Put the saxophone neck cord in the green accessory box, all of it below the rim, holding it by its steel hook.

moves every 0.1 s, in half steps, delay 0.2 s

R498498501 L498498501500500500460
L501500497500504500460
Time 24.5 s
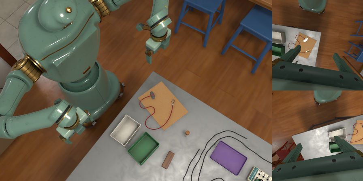C567 R425744314499600500565500576110e355709309 L506743400500600501565499576110e505705470

L505502490500508500460
R500500500 L513510475500518500460
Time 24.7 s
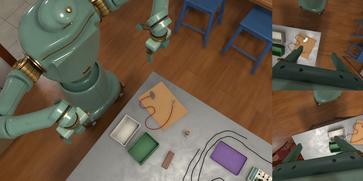C567 R425744314499600500565500576110e355709309 L506743400500600501565499576070e505705470

L520520460500530500470
L527534445500540500500
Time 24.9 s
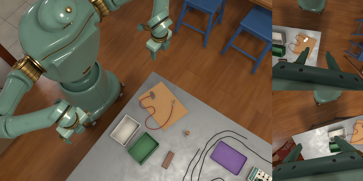C567 R425744314499600500565500576110e355709309 L507744397500600501570499572029e506706467

L531546436499548498500
L533560432497552499500
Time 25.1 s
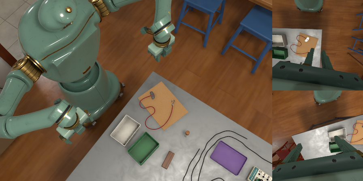C567 R425744314499600500565500576110e355709309 L510747392500600501579499561025e507710461

L532568433497550499500
L532576438499548498500
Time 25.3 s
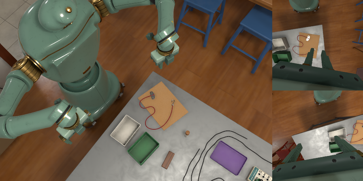C567 R425744314499600500565500576110e355709309 L514753385500600501589500545025e507716454

L530580442498546497500
L527582448496544498500
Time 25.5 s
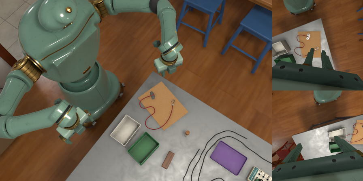C567 R425744314499600500565500576110e355709309 L517762378499600501596500528025e507723447

L524582455496542498500
L521576461498538497500
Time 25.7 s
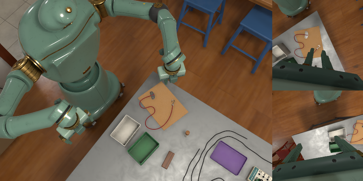C567 R425744314499600500565500576110e355709309 L520771372499600501599500512025e507731441

L516570469498532497500
L511562476499526498500
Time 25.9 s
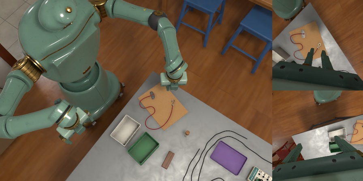C567 R425744314499600500565500576110e355709309 L522779368500600501600500498025e505737437

L508554483499524498500
L506546487497520499500
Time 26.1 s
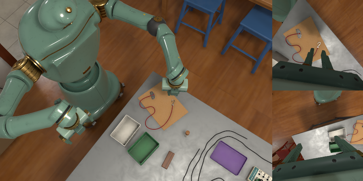C567 R425744314499600500565500576110e355709309 L523786366499600501599501488025e504742434

L505536492497514499500
L502526496499508498500
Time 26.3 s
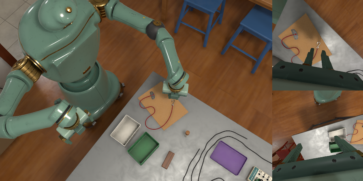C567 R425744314499600500565500576110e355709309 L524792364499600501598501480025e503745432

L499514498499504498500
L498506501499502498500
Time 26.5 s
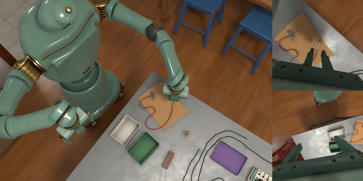C567 R425744314499600500565500576110e355709309 L524795364500600500597501477025e502747432

hold
hold
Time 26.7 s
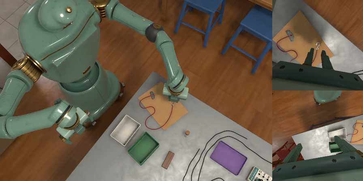C567 R425744314499600500565500576110e355709309 L524796364500600500597500476025e502748432

hold
hold
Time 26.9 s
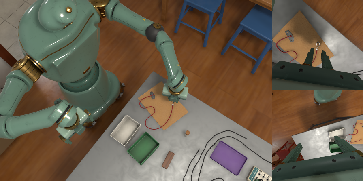C567 R425744314499600500565500576110e355709309 L524796364500600500597500476025e502748432

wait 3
L500506507
L500514512
L502528515
L502536515
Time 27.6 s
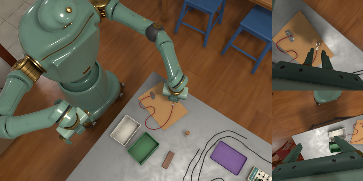C567 R425744314499600500565500576110e355709309 L524797365500600500597500476025e503749434

L502536511
L500530504
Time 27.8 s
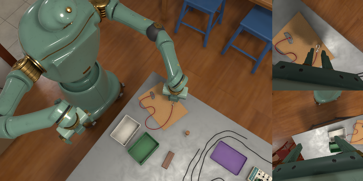C567 R425744314499600500565500576110e355709309 L525800366500600500597500476025e504752436

L498520501
L500512500
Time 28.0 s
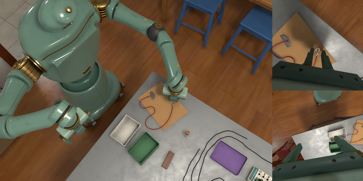C567 R425744314499600500565500576110e355709309 L525804367500600500597500476025e504753436

hold
L498500501
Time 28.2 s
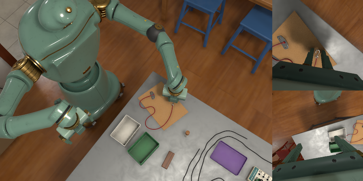C567 R425744314499600500565500576110e355709309 L525806367500600500597500476025e503754436

hold
L498498501500500500497
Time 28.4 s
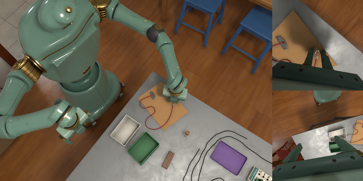C567 R425744314499600500565500576110e355709309 L525807367500600500597500476025e503754436

L498498501500500500496
L500498500500500500497
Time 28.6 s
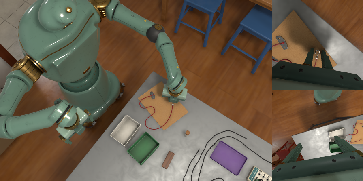C567 R425744314499600500565500576110e355709309 L525807367500600500597500476022e503754436

hold
L498500501500500500497
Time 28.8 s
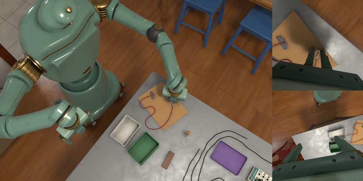C567 R425744314499600500565500576110e355709309 L525806367500600500597500476019e503754436

hold
L499498503500500500497
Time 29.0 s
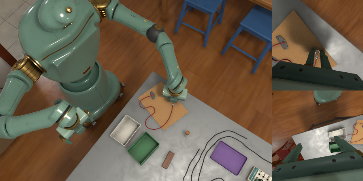C567 R425744314499600500565500576110e355709309 L525807367500600500597500476016e503754436

L501498502
hold
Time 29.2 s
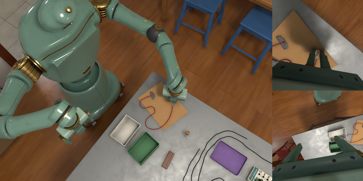C567 R425744314499600500565500576110e355709309 L525807367500600500597500476015e503754436

hold
hold
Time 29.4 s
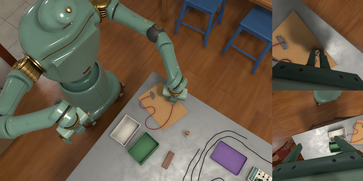C567 R425744314499600500565500576110e355709309 L525807367500600500597500476015e503754436

hold
L498488501
L498476501
L498460501496504498500
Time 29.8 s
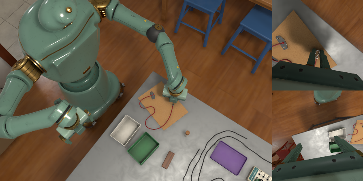C567 R425744314499600500565500576110e355709309 L525806367500600500597500476015e503754436

L497446502491506494500
L496430505484512489500
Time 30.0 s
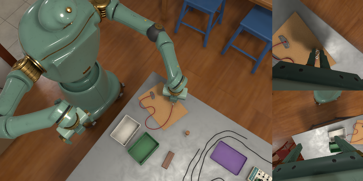C567 R425744313499600500565500576110e355709309 L525802367501600499597499475015e504752437

L493418507479516485500
L486412508477518481500e522484550
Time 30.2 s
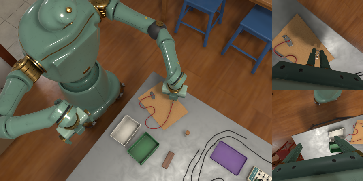C567 R425744313499600501565500576110e355709309 L525795367505600493596493471015e506750441

L481410512477518481500
L478410514476518480500
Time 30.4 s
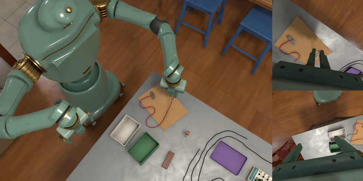C567 R425744314499600501565500576110e355709309 L523785368511598484593484466015e509748446

L473408514476518480500
L472408515477518479500
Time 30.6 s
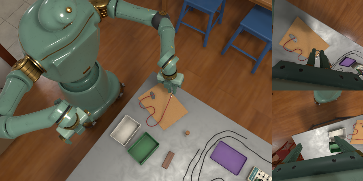C567 R425744314499600501565500576110e355709309 L521776369517595474589474462015e511746452

L470406516479518478500
L468408517481516477500
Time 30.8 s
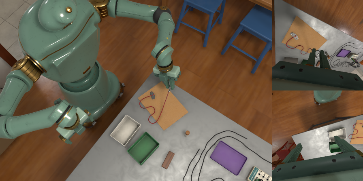C567 R425744314499600501565500576110e355709309 L519766371523591465584463459015e512743456

L468406517480516475500
L468406517480516475500
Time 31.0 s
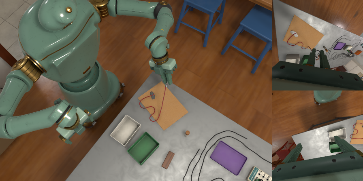C567 R425744314499600501565500576110e355709309 L515756372529585457577453458015e513740460

L468406517480516475500e502476518
L470406516480514472500e500476512
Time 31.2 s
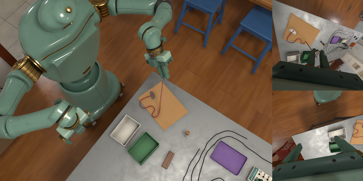C567 R425744314499600501565500576110e355709309 L512746374534579449570442457015e513737462

L473404514480514472500
L475404513480512472500
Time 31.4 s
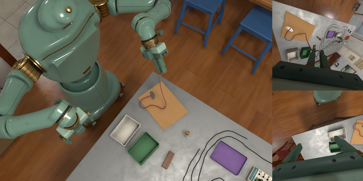C567 R425744314499600501565500576110e355710309 L509735376539571441561432459015e513734464

L477404512482512471500
L480402510481510469500
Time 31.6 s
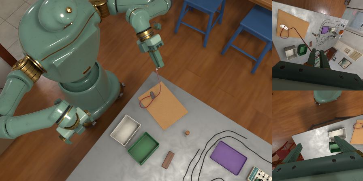C567 R425744314499600500565500576110e355709309 L507725377543562434552424461015e513731465

L484402505481510469500
L490402504481510469500e493482485
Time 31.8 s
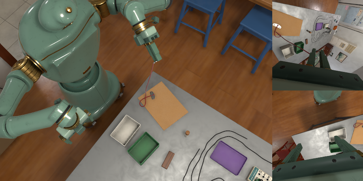C567 R425744314499600500565500576110e355709309 L505715378547553429541416465015e512727465

L494402501483508468500
L497402499483506468500
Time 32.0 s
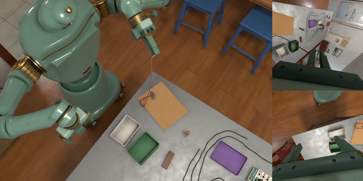C567 R425744314499600500565500576110e355709309 L503704378549542424530410469015e512725464

L499400498482506467500
L500400500482506467500
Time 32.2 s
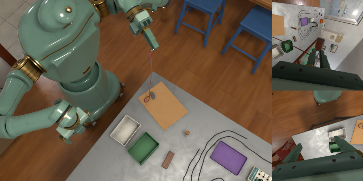C567 R425744314499600500565500576110e355709309 L503691378552529420515404475015e511723462

L499402494481504469500
L490404457483508480500
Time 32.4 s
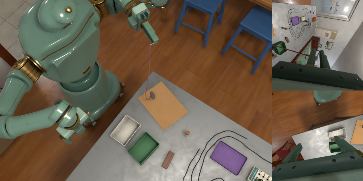C567 R425744314499600500565500576110e355709309 L504683378553521418506402479015e510721460

L483408416486512490500
L478416393487514494500
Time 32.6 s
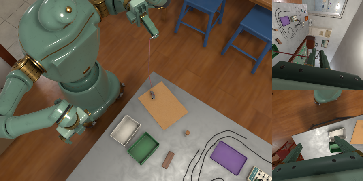C567 R425744314499600500565500576110e355709309 L503673375552512416498401485015e509719455

L478424393487512494500
L480436395485512495500
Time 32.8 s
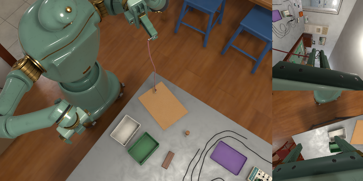C567 R425744313499600500565500576110e355709309 L501664363548508413496401489015e504715446

L480448395484514493500
L480464395484512493500
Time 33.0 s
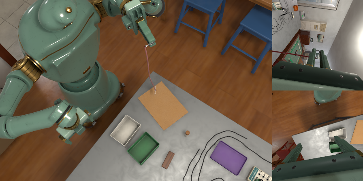C567 R425744314499600500565500576110e355709309 L499657352545503411494400493015e499712437

L480478395484512493500
L480492395484512493500
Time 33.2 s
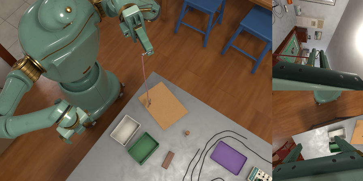C567 R425744314499600500565500576110e355709309 L498653341540498409491400498015e494711431

L480506395484512493500
L480524395484510493500
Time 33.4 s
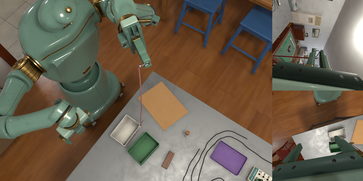C567 R425744314499600500565500576110e355709309 L496652329536493407489401503015e490711425

L483540400484510493500
L487562426488508496500
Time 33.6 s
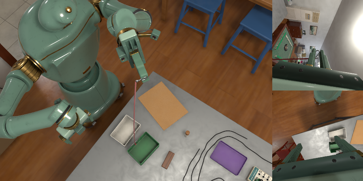C567 R425744314499600500565500576110e355709309 L494654318532487406487401509015e485712419

L492578458
L497584483497502499500
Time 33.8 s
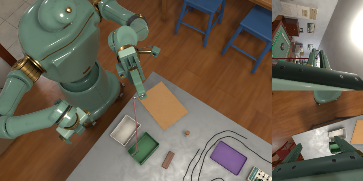C567 R425744313499600500565500576110e355709309 L492660309529482406485402514015e483716415

L498578497
L499566498
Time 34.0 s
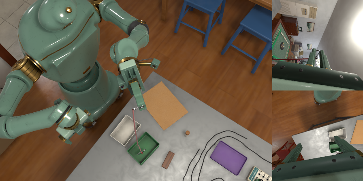C567 R425744314499600500565500576110e355709309 L492669307529481406485402515015e485724415

L500550500
L498528501
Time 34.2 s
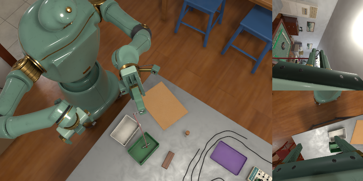C567 R425744314499600500565500576110e355709309 L492677307529481406485402515015e487730415

hold
hold
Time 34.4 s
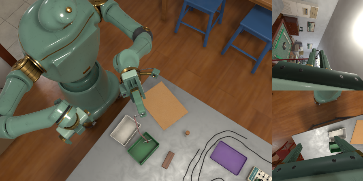C567 R425744313499600500565500576110e355709309 L492680307529481406485402515015e488733415

hold
hold
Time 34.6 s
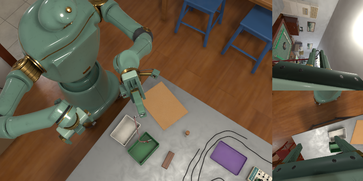C567 R425744314499600500565500576110e355709309 L492680307529481406485402515015e488733415

hold
hold
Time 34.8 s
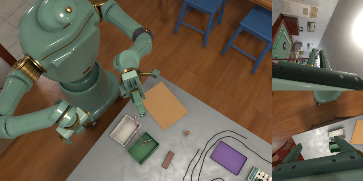C567 R425744314499600500565500576110e355709309 L492680307529481406485402515015e488733415

hold
hold
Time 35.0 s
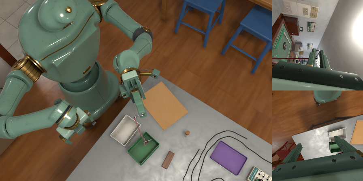C567 R425744314499600500565500576110e355709309 L492680307529481406485402515015e488733415

hold
hold
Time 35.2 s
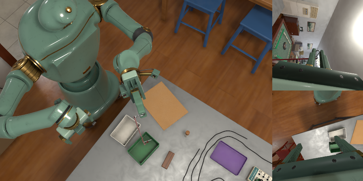C567 R425744314499600500565500576110e355709309 L492680307529481406485402515015e488733415

hold
hold
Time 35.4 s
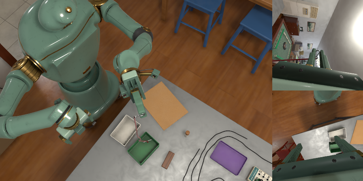C567 R425744314499600500565500576110e355709309 L492680307529481406485402515015e488733415

L491506494503500501500
L484516486506500501500
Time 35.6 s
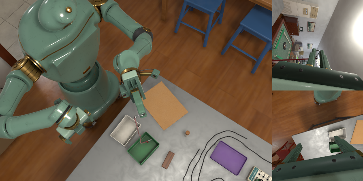C567 R425744314499600500565500576110e355709309 L492680307529481406485402515015e488733415

L474530474508500502500
L468544468511500503500
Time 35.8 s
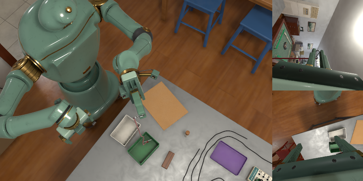C567 R425744314499600500565500576110e355709309 L490682306529483406485402513015e487733414

L471558473515500505500
L482566486520500506500
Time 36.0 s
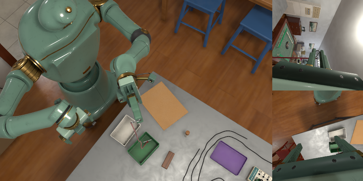C567 R425744314499600500565500576110e355709309 L487687302529487405486401509015e485734412

L498570501520500506500
L515572517520500506500
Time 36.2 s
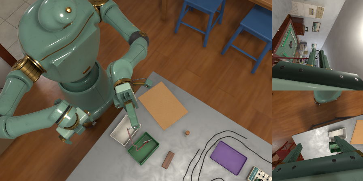C567 R425744313499600500565500576110e355709309 L485694300529494404489401502015e484736411

L526570526520500506500
L530566529521500503500
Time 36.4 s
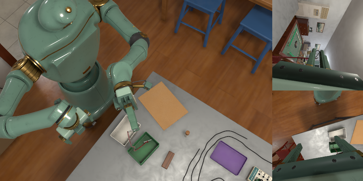C567 R425744314499600500565500576110e355709309 L486702301529502404491401495015e486739413

L531566530519500505500
L530566529520500506500
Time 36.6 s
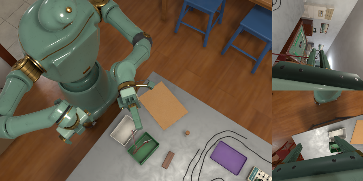C567 R425744314499600500565500576110e355709309 L489709305529510405493401488015e489742415

L526568526520498506500
L520570521522498505500
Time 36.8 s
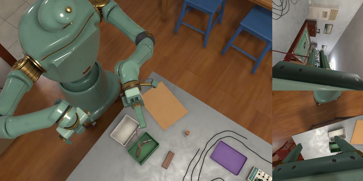C567 R425744314499600500565500576110e355709309 L493716308529517406495402481015e492745419

L510576513522500505500
L501578502523500507500
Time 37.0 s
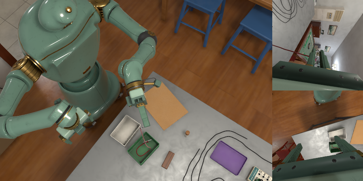C567 R425744314499600500565500576110e355709309 L495724310529525408497404473015e494747421

L493578493523500507500
L487574487522500505500
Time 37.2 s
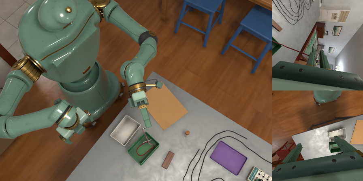C567 R425744314499600500565500576110e355709309 L495733311528533410499406466015e494750421

L483574484522500505500
L481572481520500506500
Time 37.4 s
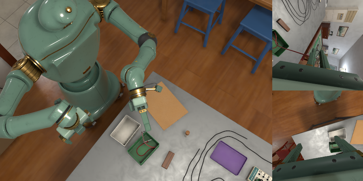C567 R425744314499600500565500576110e355709309 L494741309527541413501409458015e492751420

L480570479520498506500
L478570480520498506500
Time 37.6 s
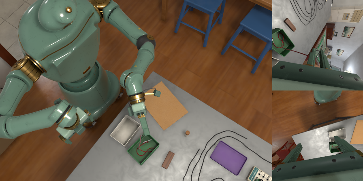C567 R425744314499600500565500576110e355709309 L492749307526548416503413451015e490752418

L479570482520500506500
L482572483520500506500
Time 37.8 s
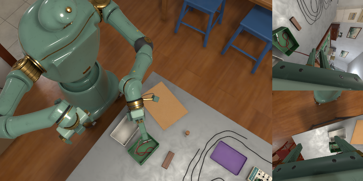C567 R425744314499600500565500576110e355709309 L490757305526555420506417445015e487753415

L486574485522500505500
L489574490522500505500
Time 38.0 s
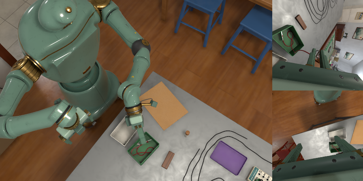C567 R425744314499600500565500576110e355709309 L488765303524561425507421439015e484753412

L497574499522498505500
L505574508520498506500
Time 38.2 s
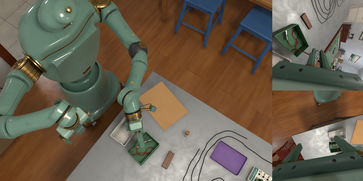C567 R425744313499600500565500576110e355709309 L486773302523568430509427432015e480754410

L515568517520500506500
L521562522518500506500
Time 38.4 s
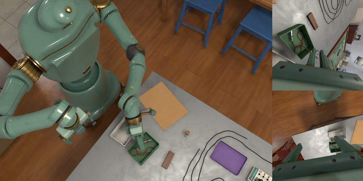C567 R425744314499600500565500576110e355709309 L487781302521574436511433427015e478755408

L523556521517500504500
L518550517514500503500
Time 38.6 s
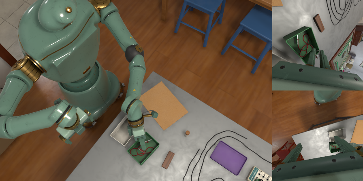C567 R425744314499600500565500576110e355709309 L489788305519578441513438422015e477756408

L510542513512500504500
L507536507511498503500
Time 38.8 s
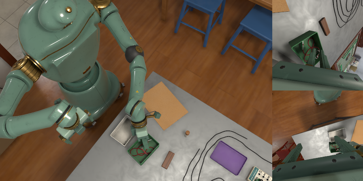C567 R425744314499600500565500576110e355709309 L491794306518582445513443419015e477757408

L502526503508498502500
L500518500506500501500
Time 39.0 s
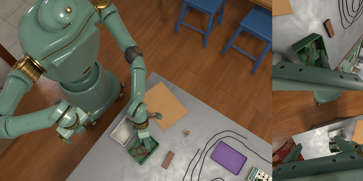C567 R425744314499600500565500576110e355709309 L492798307517584449514447417015e475757407

hold
hold
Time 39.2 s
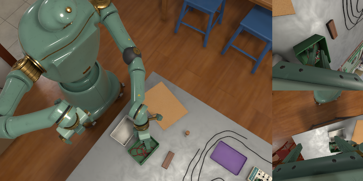C567 R425744314499600500565500576110e355709309 L492801307516586451515449415015e473757406

L499498503
hold
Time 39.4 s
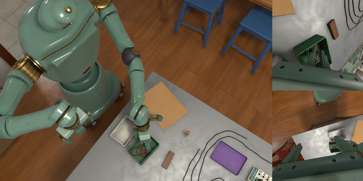C567 R425744314499600500565500576110e355709309 L492801307516586451515449415015e473757406

hold
L500498500500500500515
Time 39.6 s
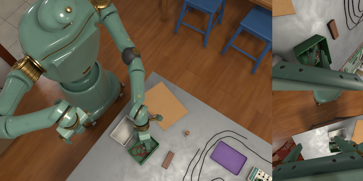C567 R425744314499600500565500576110e355709309 L492801308517586451515449415015e473757406

hold
L498498501
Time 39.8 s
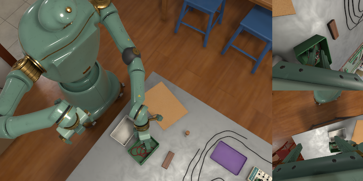C567 R425744314499600500565500576110e355709309 L492801307517586451515449415026e473757406

hold
L499498503
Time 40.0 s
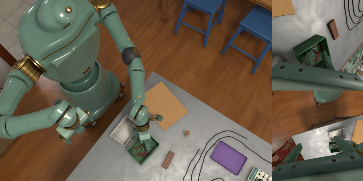C567 R425744314499600500565500576110e355709309 L492801307516586451515449415030e473757406

L499490503
L498478504
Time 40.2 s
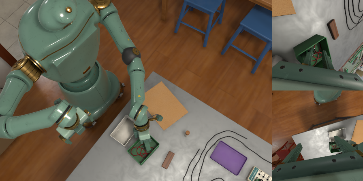C567 R425744314499600500565500576110e355709309 L492801308517586451515449415030e473757406

L495458508
L494438513
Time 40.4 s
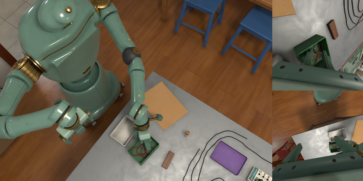C567 R425744314499600500565500576110e355709309 L492799308517586451515449415030e474756406

L492420521e530472510
L489410528
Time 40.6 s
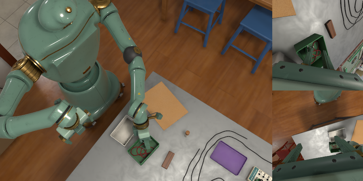C567 R425744313499600501565500576110e355709309 L491792309517586451515449415030e476755407

L487414536
L487426539503500501500
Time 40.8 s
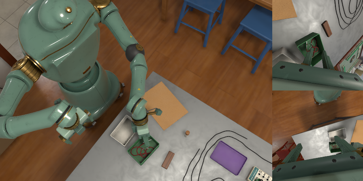C567 R425744314499600501565500576110e355709309 L490783312517585451515448416030e480752409

L490448532
L492468521
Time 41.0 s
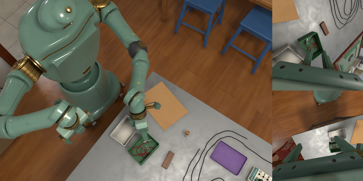C567 R425744314499600501565500576110e355709309 L489775315517585451515448416030e483750411

L495486510
hold
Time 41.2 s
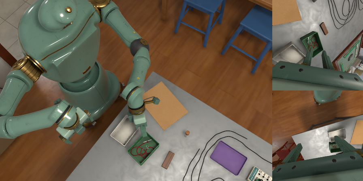C567 R425744314499600500565500576110e355709309 L488771318517586451515449415030e484749412

hold
hold
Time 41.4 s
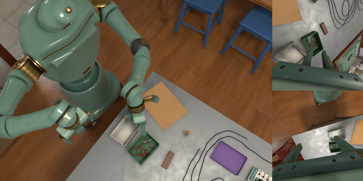C567 R425744314499600500565500576110e355709309 L488771318517586451515449415030e484749412

hold
hold
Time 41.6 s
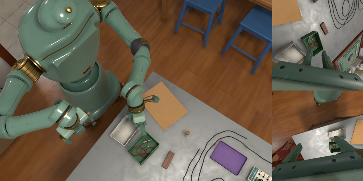C567 R425744314499600500565500576110e355709309 L488771318517586451515449415030e484749412

hold
hold
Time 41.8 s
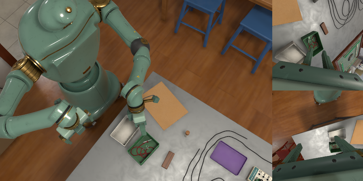C567 R425744314499600500565500576110e355709309 L488771318517586452515449415030e484749412

hold
hold
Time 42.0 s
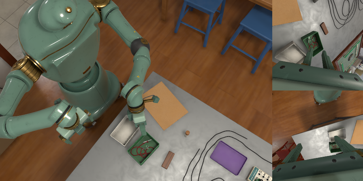C567 R425744314499600500565500576110e355709309 L488771318517586452515449415030e484749412

done
